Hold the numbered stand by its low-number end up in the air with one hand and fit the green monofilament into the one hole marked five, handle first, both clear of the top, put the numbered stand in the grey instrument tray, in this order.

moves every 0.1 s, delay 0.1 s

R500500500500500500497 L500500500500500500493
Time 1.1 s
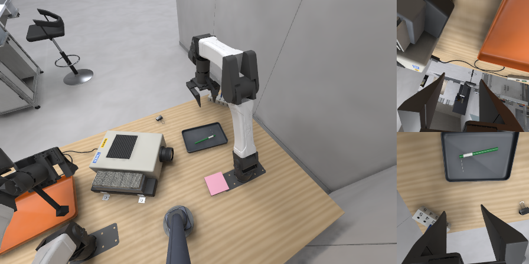C553 R509627394499600499408499461075 L380628312480566572408512463075

R498498497501495502500 L503493510503501499500
R494496491503488505494 L507482526507502496489
R492496484505478507500 L515473544510504493500
R491497476506468509494 L525463562513505489490
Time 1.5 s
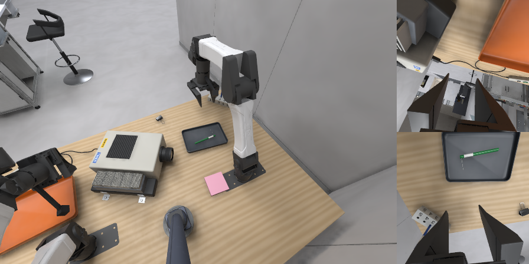C553 R509628394499600498409498459066 L381629313482567572408514465058

R489497473508460512500 L532456572516505487500
R488499473509456513494 L538455574517504485490
R489505474509454513500 L543459572515503483500
R490509475509452513494 L545464570513502482494
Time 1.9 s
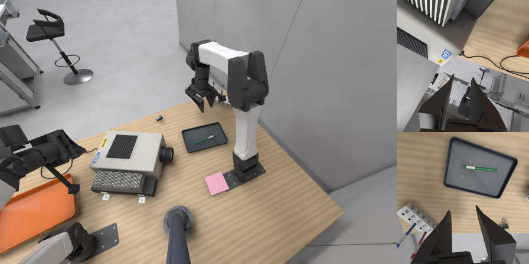C553 R508628384492600500426494433054 L392621330497561579407527475038

R490512476510452512500 L549467569512502482500
R489514477511451513495 L552470568511502482500
R489515477512451513500 L556473566510502481500
R488516478512451513494 L558476565510503481500
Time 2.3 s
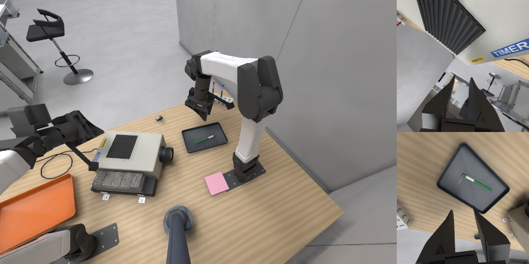C553 R507632375484599500458493409043 L407616347512556582411543483032

R488518479512452513500 L560479563509503481500
R487520479513453513496 L564481559509503481500
R487520480512455513500 L568484554508503481500
R488519481512458513500 L571486550507503482500
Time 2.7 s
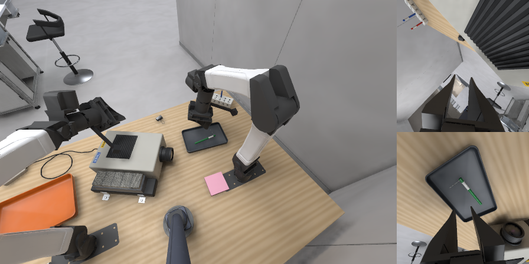C553 R506637367476597499497499400033 L425614362525550583418557490032

R488515486511463512500 L571488545507503482500
R488512489510469511497 L568489539506503483500
R489509492509475509500 L562491532505502484500
R489507495508480508500 L555491526505502486500
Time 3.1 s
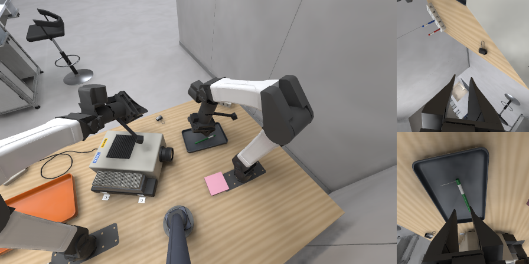C553 R505642361469595498530508405030 L447615372538544581428569497032

R491505497506485506500 L545490522504501488500
R492503498504489505500 L535490519504500490500
L524489516504499492500
hold
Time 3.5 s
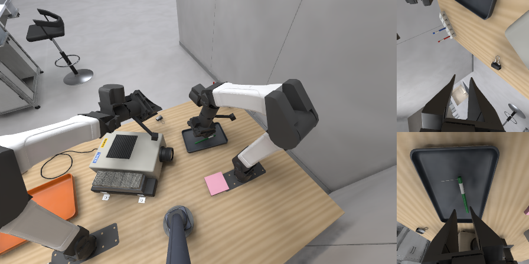C553 R504644360466594498538512408030 L458615375544541580433574499032

hold
hold
L504492510
hold
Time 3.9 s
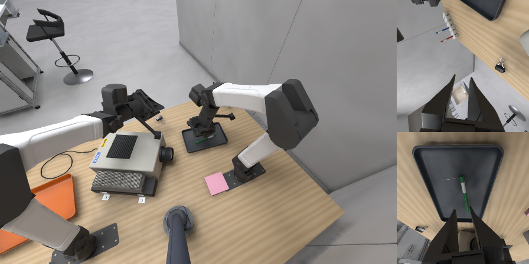C553 R504643361465594499539513409030 L460614376545539581435576500032

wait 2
R491509492499500500497
R487516487498502499500
R483521483498503498500
R485523484497505498497
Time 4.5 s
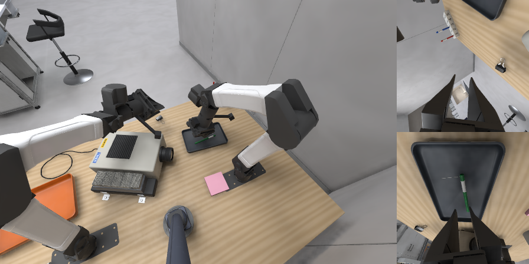C553 R502644359465594498541513410027 L460614376545538581435576500032

R490523489
R493520495499506499497
R496519500
R497518502
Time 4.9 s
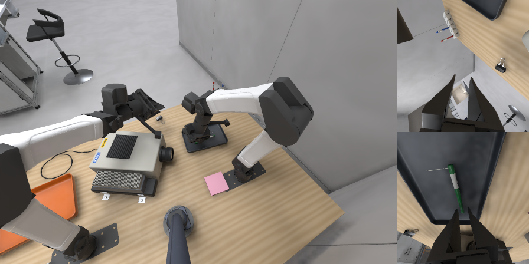C553 R498650355466594496539510408021 L460614376544538581435576500032

R498515502
R499511501501502500479
R500509501
hold
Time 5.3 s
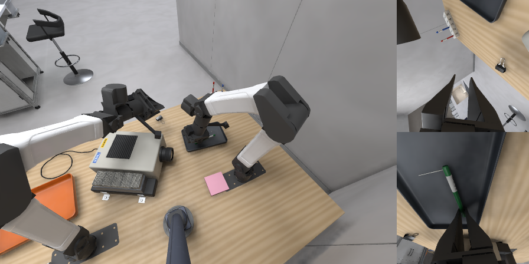C553 R498652355466594496537510408007 L460614376544538581435576500032

R501510500
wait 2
R503486499
R504463498501501501500
R501447499496507503500
R493435505492514508500
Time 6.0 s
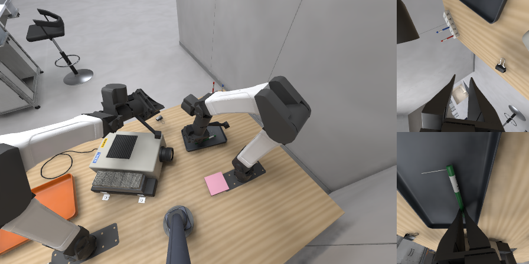C553 R499650355466594496537509407006 L460614376544538581435576500032

R476436519488523514500
R466446530482530518500
R461457537477533520500
R458464545473534522500
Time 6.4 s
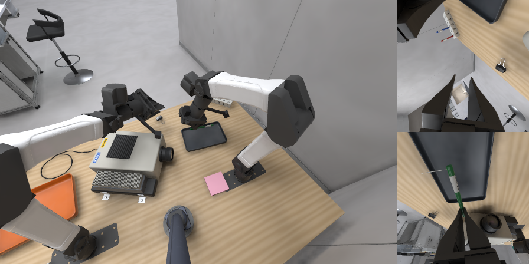C553 R492631363453589500518510402006 L460614376545538581435576500032

R459465551472534524500
R461464557472534526500
R465463562472532527500
R470463566473530528500 L505494510
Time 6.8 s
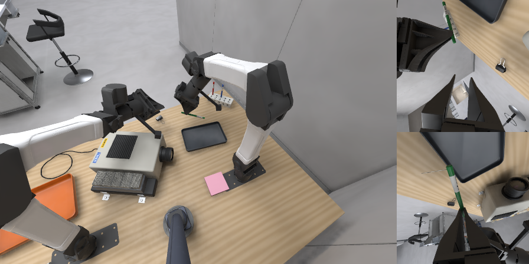C553 R483623379437578499487489401006 L460614376545538581435576500032

R476465567474527527500 L513495520505497497500
R482468563476524526500 L523496532509494496500
R487472554478519524500 L536497544513492494500
R491476545481515521500 L546497551515490492500
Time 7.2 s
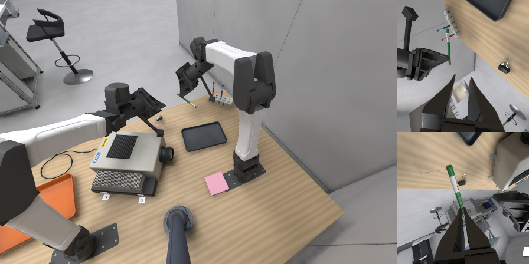C553 R479615399422563504467465412006 L462614379543536582436576500032

R493480534485511517500 L547494551517489490500
R494484526488508514500 L543489547517488489500
L534485540516488488500
L525484532514489489500
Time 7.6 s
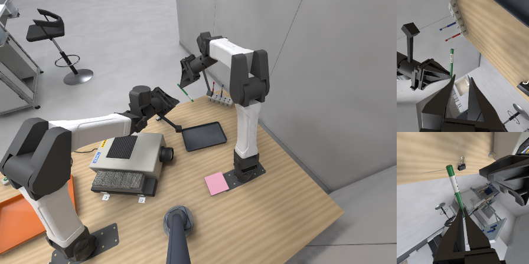C553 R478611409415552506463449423006 L477618391539524589440580505032

R495493507 L515484524
L508486517
R497495507
L502490509505497496500
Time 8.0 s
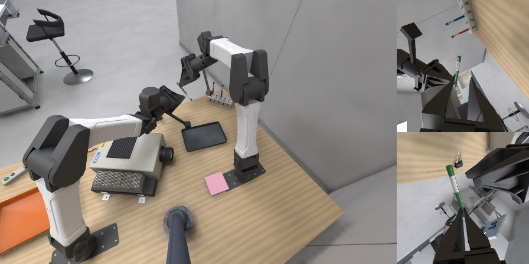C553 R477610409414551505464446424006 L481616395536517592443582507032

hold
hold
hold
hold
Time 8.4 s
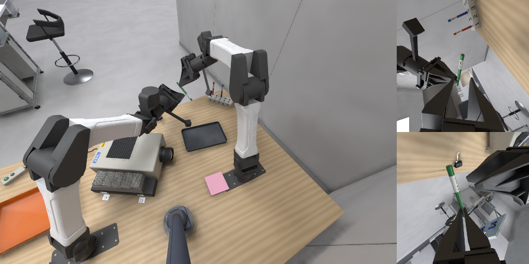C553 R477610409414550505464446424006 L480614396535514593444583508032

hold
L508504511499498497500
L513508517497498497497
L516510522496497497500
L517512521495498498497
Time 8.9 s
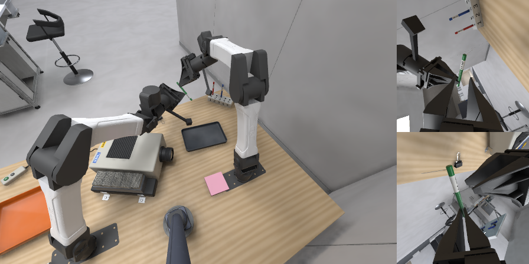C553 R477610409414550505464446424006 L481614398534513593446583509029

L515516517
L513518514
L509518510
L506517507496498500474
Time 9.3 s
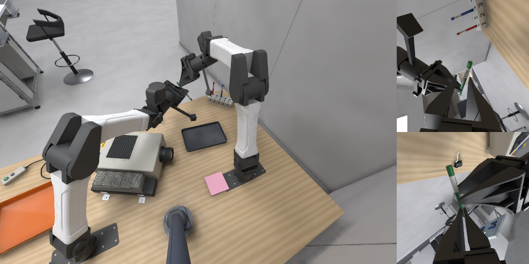C553 R477610409414550505464446424006 L485614403534513593447584508026

hold
hold
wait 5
R498496507500500503523
hold
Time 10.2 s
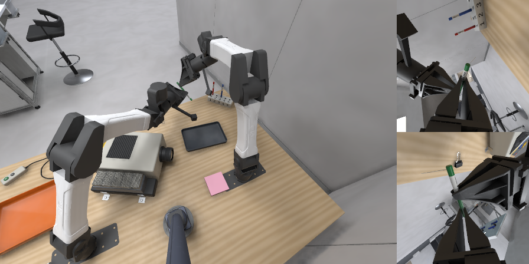C553 R477610409414550505464446424006 L485615404533514593446584506007

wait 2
R498498506
hold
R504495507499500501504
R516491509499500500500
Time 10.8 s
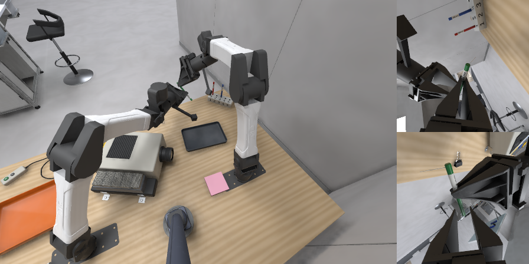C553 R477610409414550505464446424029 L486615404533514593446584506007

R524496515500500493512
R528510521502501484500
R529532527503501474507
R531555532504501463500
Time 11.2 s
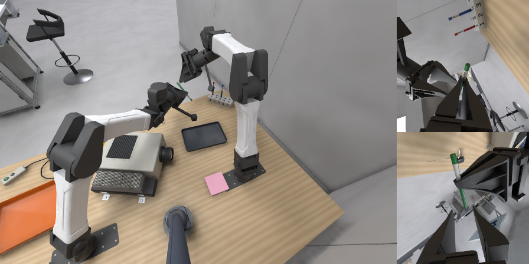C553 R481607413415551508462449423041 L486615404533514593446584506007

R537570534505501455508 L502502501495502498500
R544575535506501451500 L499487498492505495500
R548571531506498448507 L497481493485509491500
R552562529507496448500 L498482486476513488500
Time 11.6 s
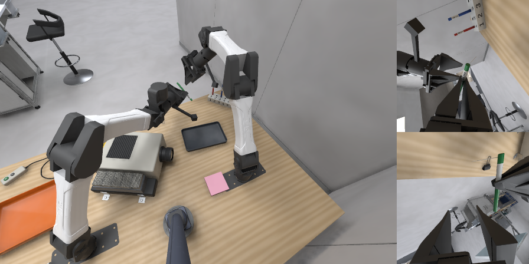C553 R489622425437577514446470422063 L486616404534517592447585504007

R553552528507495449506 L495483479468515485500
R553545523506494451500 L493482470462515483500
R550536518504493454504 L493480460458515481500
R544527514502493460500 L494478450455514480500
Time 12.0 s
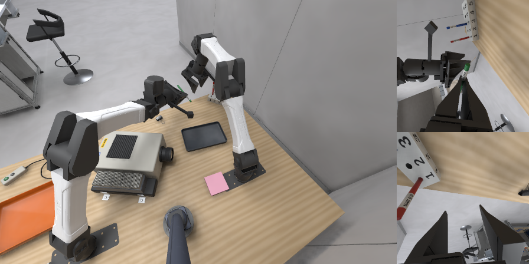C553 R498635433468593519441496420069 L484616402544532584454588491007

R537519510501493466500 L494476443453513479500
R530514505500494473500 L494472440452511479500
R523510501499495480500 L492466438451509478500
L490459438451506477500
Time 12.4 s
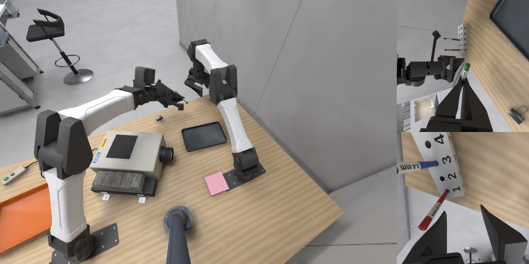C553 R508642437497598520446515417073 L481614393559552562464586463007

R507500504 L488452437451504477500
L487447437451502477500
L486441439452501477500
L486436442453499477500
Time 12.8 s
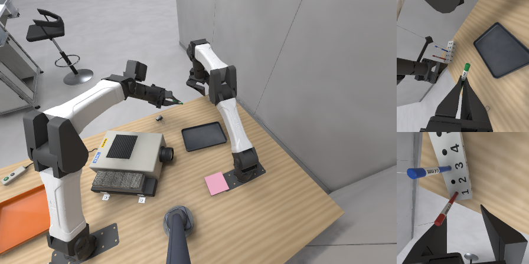C553 R512641437504598521448521417073 L478609380570561536475568431007

R500507499498498496500 L486434447455498478500
L487436453459498479500
L489441460465498481500
L490448467471498484500
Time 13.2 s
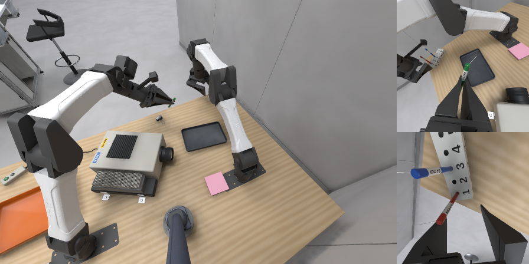C553 R512641437505598522449521417073 L474598368580558514486540410007

L492455473477498487500
L494459478482498489500
L495464483
L496469486492499493500
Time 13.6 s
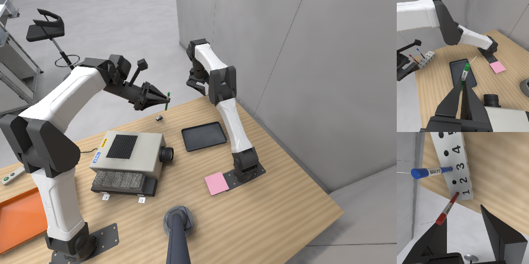C553 R512641437506598521449521417073 L472590362586552502491519402007

L497472490
L497474492499499496500
hold
hold
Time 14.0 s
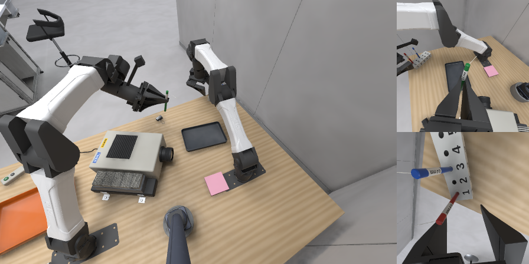C553 R512641437506598521449521417073 L471588360587549498492511401007

hold
hold
R512519494493499494500
R523531489489500492500
R526535490487500491500
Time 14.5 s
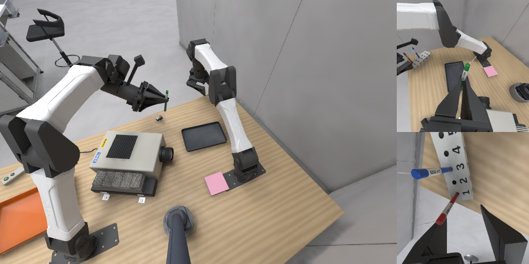C553 R512641437506598521449521417073 L471588360587549498492511401007

R525537492
R523538493488500492500
R520532495490500494500
R514520498493499495495
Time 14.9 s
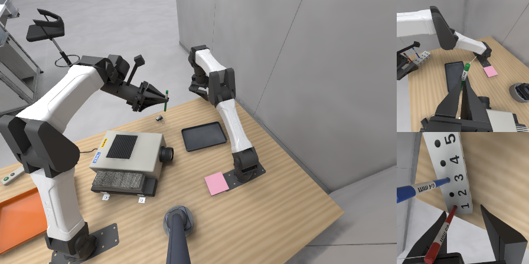C553 R517650435511599511449515415073 L471588360587549498492511401007

R510511500
R507506501
hold
R507504500498499498460
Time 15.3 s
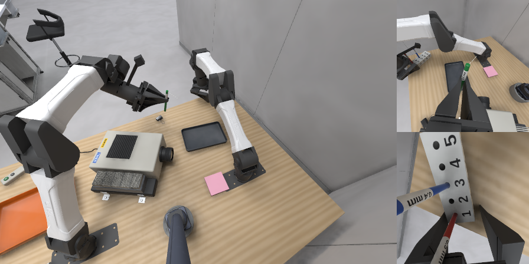C553 R518653434513599508450513415068 L471588360587549498492511401007

R506505500498500498460
R506505500498500498460
R506505500498500498490
R506505500499500498490
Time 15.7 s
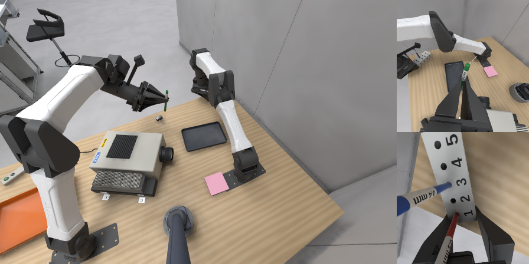C553 R519653434513599508450513414051 L471588360587549498492511401007

R506505500499500498490
hold
hold
hold
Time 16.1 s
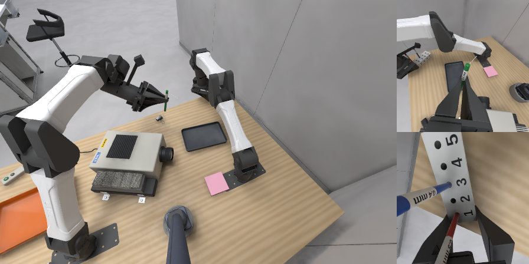C553 R519653435513599508450513415051 L471588360587549498492511401007

hold
R505485497503500499500
R503466495508500500500
R500448490511500501500
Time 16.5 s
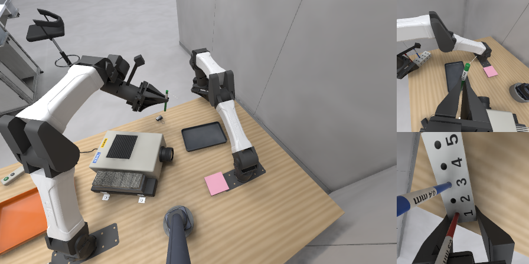C553 R519653434513599507450513414051 L471588360587549498492511401007

R497430488516501502500
R496424490
R495432488516501502500
R496449485
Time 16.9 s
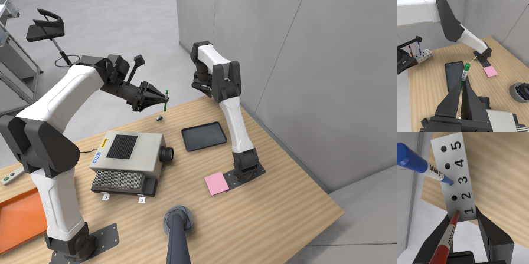C553 R519641429511599513450517415050 L471587360587549498492511401007

R499468484507501499500
R502481487
hold
R504486497
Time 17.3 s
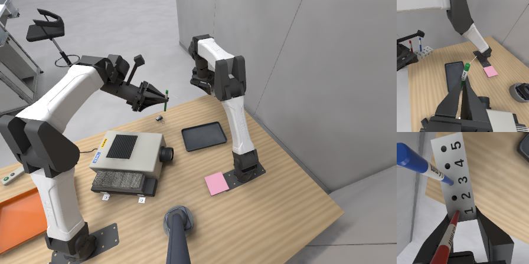C553 R517634425509598517450519416050 L471587360587549498492511401007

hold
hold
hold
R501480490505510503500 L509485486500502496500
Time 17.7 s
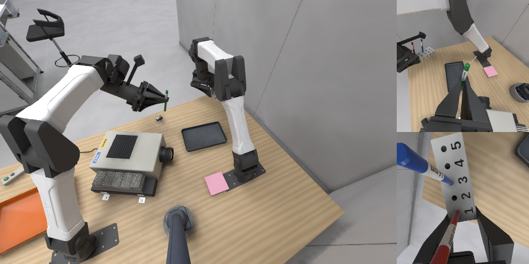C553 R517635425510598516449519416050 L471587360587549498492511401007

R500480479503519508500 L519491478497504495500
R496479465502530512500 L527494471495506495500
R492478454500539515500 L530497468494507494500
R487478449498545517500 L529494471495507494500
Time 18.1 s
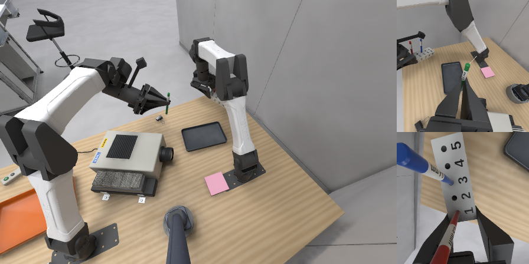C553 R517635420507599514438516423050 L475589356587548494489506401007

R485479447496549517500 L522492477497505494500
R484481446494551517500 L513488485
R484482446492553517500
R484483446490553516500
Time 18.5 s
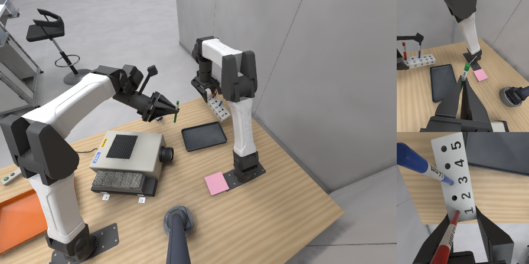C553 R514632406499600508412503452050 L481591350588546486484501401007

R483483446488553516500 L502484494502500496500
R481482447487553515500 L501485494
R478482448486553514500
R477482450484553513500
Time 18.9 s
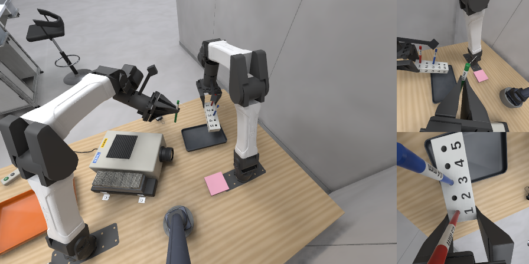C553 R511630391490599500401490494050 L482591350588546487484501401007

R476482451483553513500
R476482454483553513500
R477482457483553513500
R477481462484553514500
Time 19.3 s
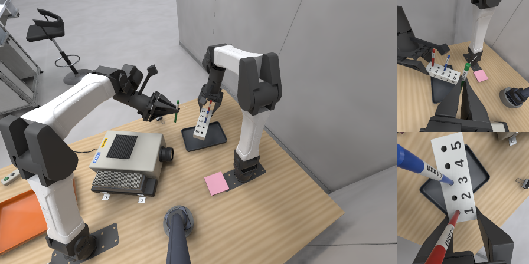C553 R507627378481598493408485537050 L482591350588546487484501401007

R477481468485553515500
R478481474487552517500
R479483479488551518500
R481484485490546518500
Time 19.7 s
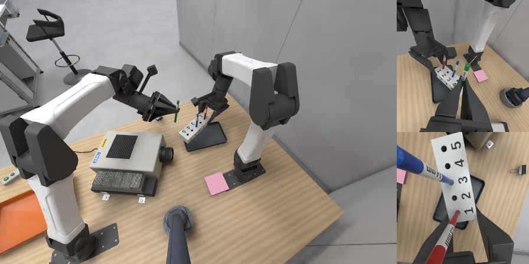C553 R504625367470595493434485573050 L482591350588546487484501401007

R483485491491541518500
R484485496492534517500
R486486500494527515500
R487487502495519513500
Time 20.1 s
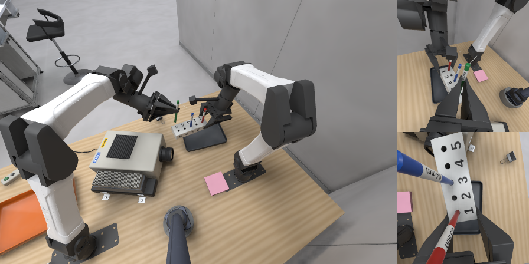C553 R502623363460592500467486593050 L482591350588546487484501401007

hold
hold
hold
R491490501500503509500
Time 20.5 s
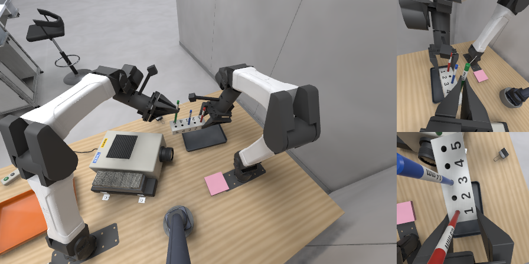C553 R501623363458591501475487596050 L482591350588546487484501401007

hold
hold
L497491494505501494500
L493495493509502491500
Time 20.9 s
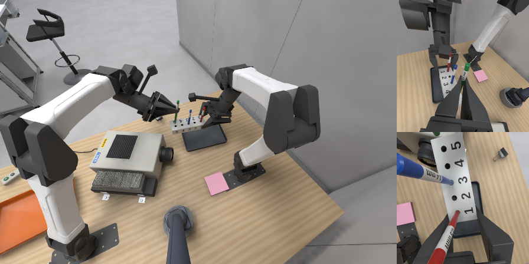C553 R501623363458591501476487596050 L482591350588546487484501401007

L491498492510502489500
L492497492512502489500
L493492495512502490500
hold
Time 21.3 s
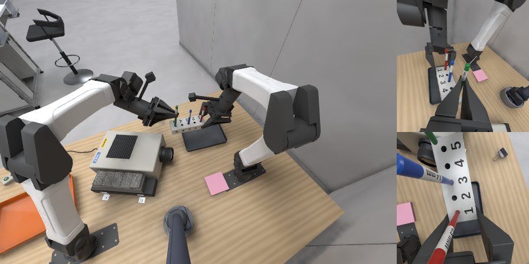C553 R501623363458591502476487596050 L480595348590542487484503401007

hold
hold
hold
hold
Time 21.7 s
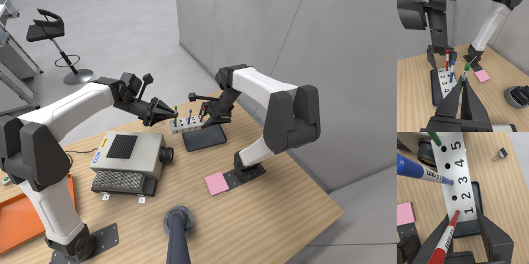C553 R501623363458591502476487596050 L480595349591540488484509402007

hold
R492489500 L497487495506501496500
R492487499502501509500 L497487494506502495500
R492486499 L497487493507502495500
R492485499503501509500 L497487493508502495500
hold
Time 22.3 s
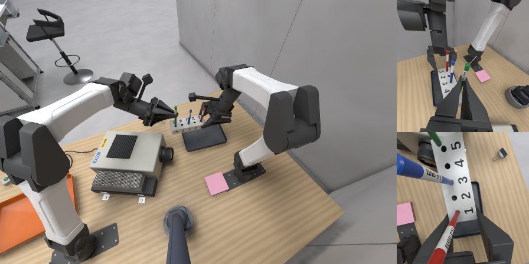C553 R501623363458591502476487596050 L480595349591539488483510402007

L497487495507502496500
hold
hold
hold
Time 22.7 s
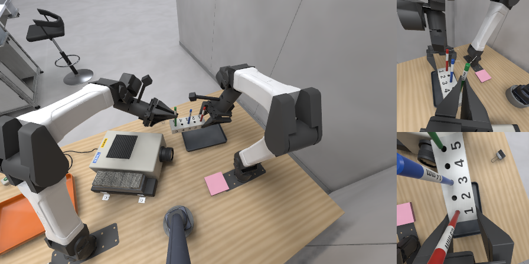C553 R501622363457590504476485596050 L480595348591539489482512402007

hold
hold
R492490498502500508500 L497486498501500497500
R492490498502498508500 L497486498499499497500
hold
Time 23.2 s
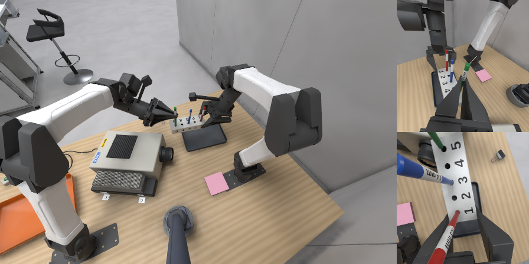C553 R501622363457590504476485596050 L480595348591539489482513403007

R492490498502498508500
hold
L497486498
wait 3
L499499502497499498500
L500510506493499499500
L500515507492499499500
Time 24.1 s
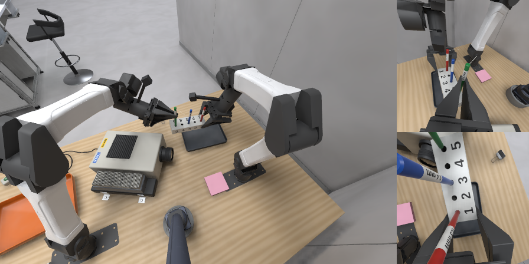C553 R501622363457590504476485596050 L480595348591539488483512402007

L501519508492499500500
L501522509491499500500
L500521509
L500519508
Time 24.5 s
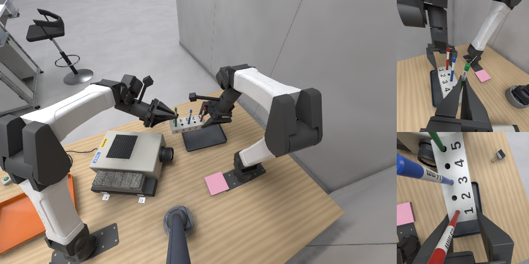C553 R501622363457590504476485596050 L480597349592538487483508402007

L499518508495499501500
hold
L499517507496499502500
hold
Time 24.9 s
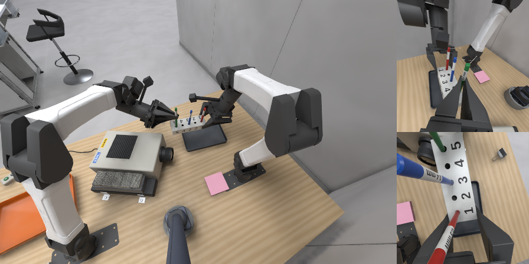C553 R501622363458591504476485596050 L480597349592536486482506402007

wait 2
R492488494499499509500
R494489490497499508500
R496490487495500508500
R497490486494501507500
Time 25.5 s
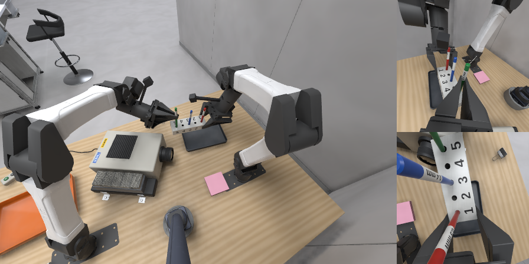C553 R502622363458591504476485596050 L480598349592536485482506402007

R496490486
R495489487495500508500
hold
hold
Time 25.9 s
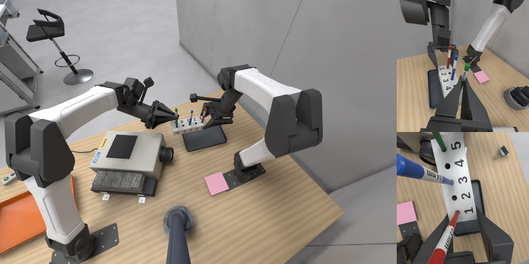C553 R503622362458591502477487597050 L480599349592536485482505402007

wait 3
L502512503499500504500
L504515501500501506500
L502524503500500506500
L498532505500499506500
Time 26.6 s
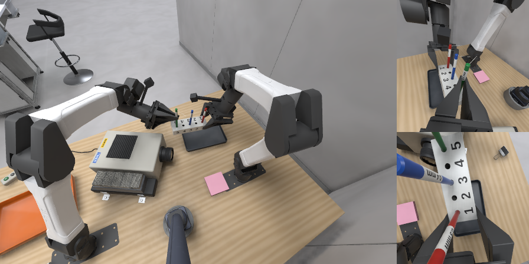C553 R502622362458591501477488597050 L481599349592536485482504402007

R493491491497499507500 L496535506
L496537505
R493491491 L497534505
hold
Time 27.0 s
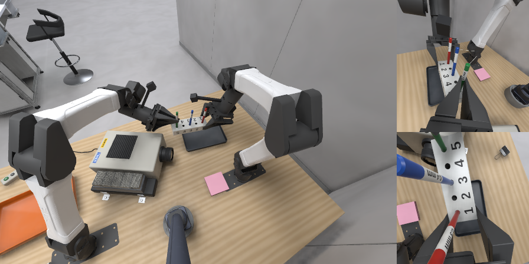C553 R503622361458591501477489597050 L480604349591538485482504402007

L497524505
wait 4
L500500500500500500500
hold
hold
hold
L500501500500500500517
hold
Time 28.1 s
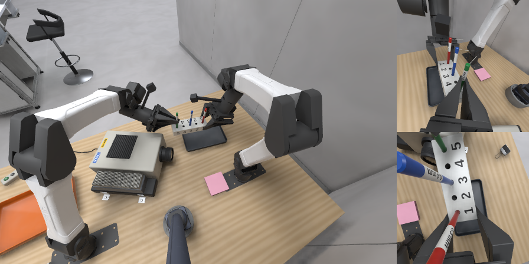C553 R503623361459591501477489597050 L480604349591537485482504402007

hold
hold
hold
hold
L495498500500499501504
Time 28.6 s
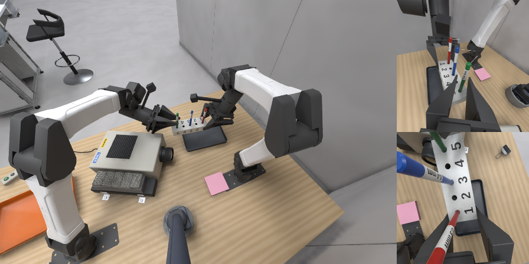C553 R503622361459591500477489597050 L480604349591537485482504402024

L484490499500497500500
L475487502500496500518
L470492510498494504500
R496496497499499506500 L471495515497494508509
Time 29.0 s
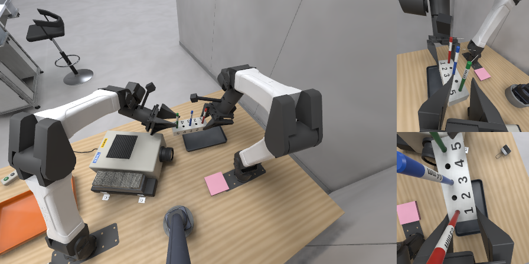C553 R503622361459591500477490597050 L479604350591538485483503402046

R505510507500500502500 L478494514498495510500
R514525516500501498500 L487495511498497511500
R523540521498501495500 L492503506
R527548523498501493500
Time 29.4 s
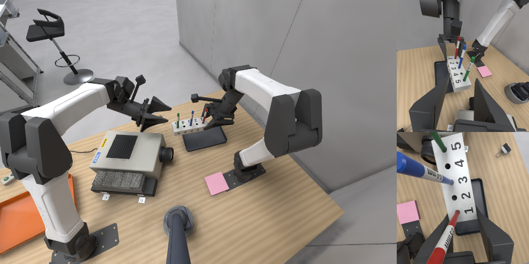C553 R504624362459591500478490597050 L472599354590542491489503401055

R527547520499499493500
R524540515500498494500
R518531511501497496500
R513523508501498498500
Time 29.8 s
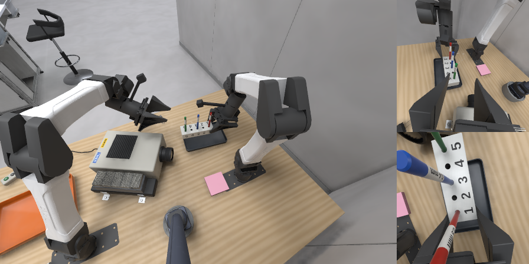C553 R512638367467594496481498598050 L471600354589545490489498401055

R507515505
R503508503501498501500
hold
hold
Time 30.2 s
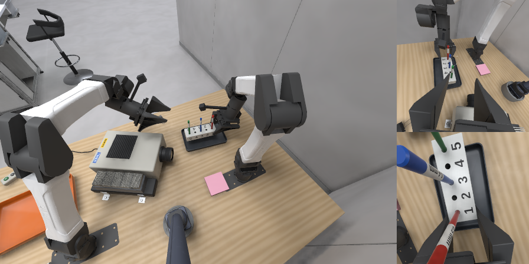C553 R516643369471595496480498598050 L471600353588545490489498401055

R499501499
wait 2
R500508500499500502500
R502515501
R502519502499501502500
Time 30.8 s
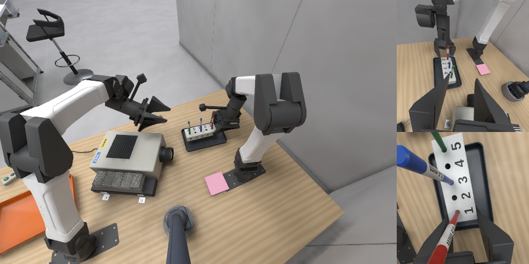C553 R516643369471596496479497598050 L471600353588545490489498401055

R502520501
R501517502500500502500
R500514503
R501514502501499501500
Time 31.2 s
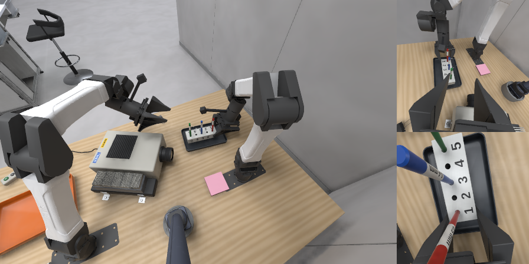C553 R517649369471596495480499598050 L471600353588545490489498401055

R502516501500499500500
R503514499
R504512498500499499500
hold
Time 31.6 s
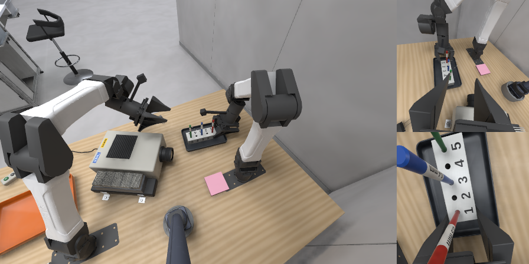C553 R517652370471596495480499598050 L471600353588545490489498401055

hold
R504510497499500498518
hold
hold
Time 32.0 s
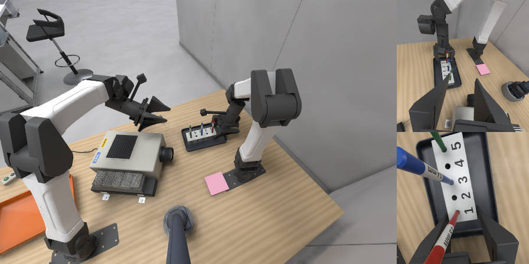C553 R517652370471596496479498598067 L471600354588545490489498401055

hold
hold
hold
R505505499
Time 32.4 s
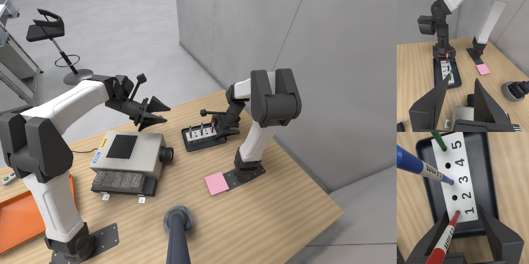C553 R517653370471596495479498598068 L471600354588545490489498401055

R509490503501500498500
R513474507503500498500
R518462508
R519453510505499499500
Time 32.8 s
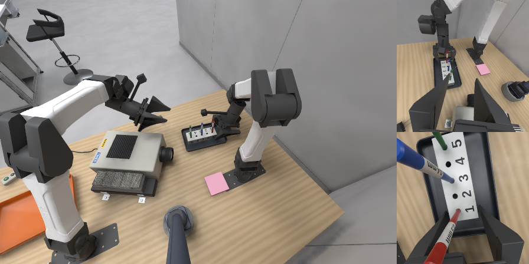C553 R519650370471596495481499598068 L471600354588545490489498401055

R518447508
R517447501
R515448495499497499500
R514450492
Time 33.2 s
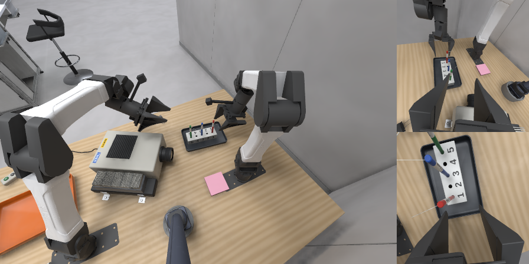C553 R523638375471596501481493598068 L471600354588545490489498401055

R512455490499498499500
R510463488
R508475489
hold
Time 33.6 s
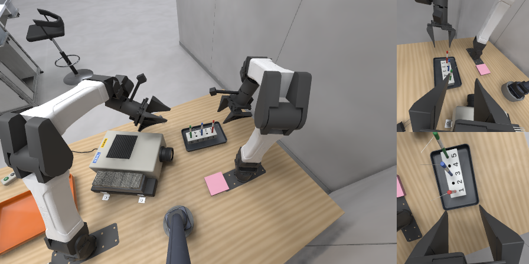C553 R526626374471596501481493598068 L471600354588545490489498401055

R504490493
hold
hold
hold
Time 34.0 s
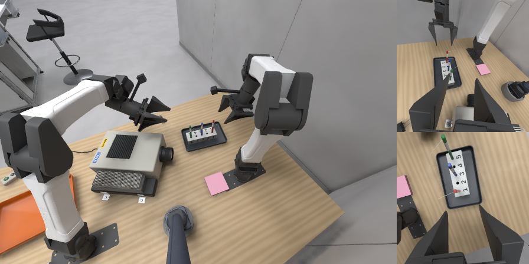C553 R526625372471596498480496598068 L471600354588545490489498401055

hold
hold
hold
R503493501503499498500
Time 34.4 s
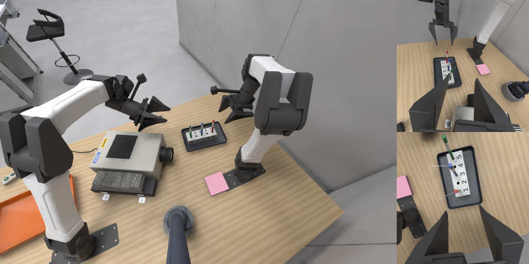C553 R526625372471596498480496598068 L471600354588545490489498401055

hold
hold
hold
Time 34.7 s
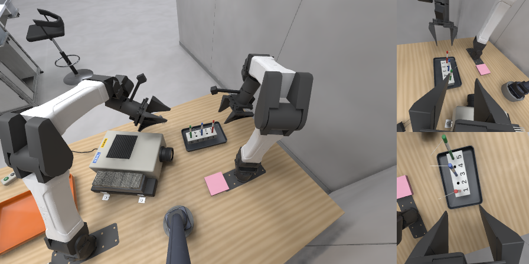C553 R526625372471596498480496598068 L471600354588545490489498401055

hold
hold
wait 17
R503494501
done
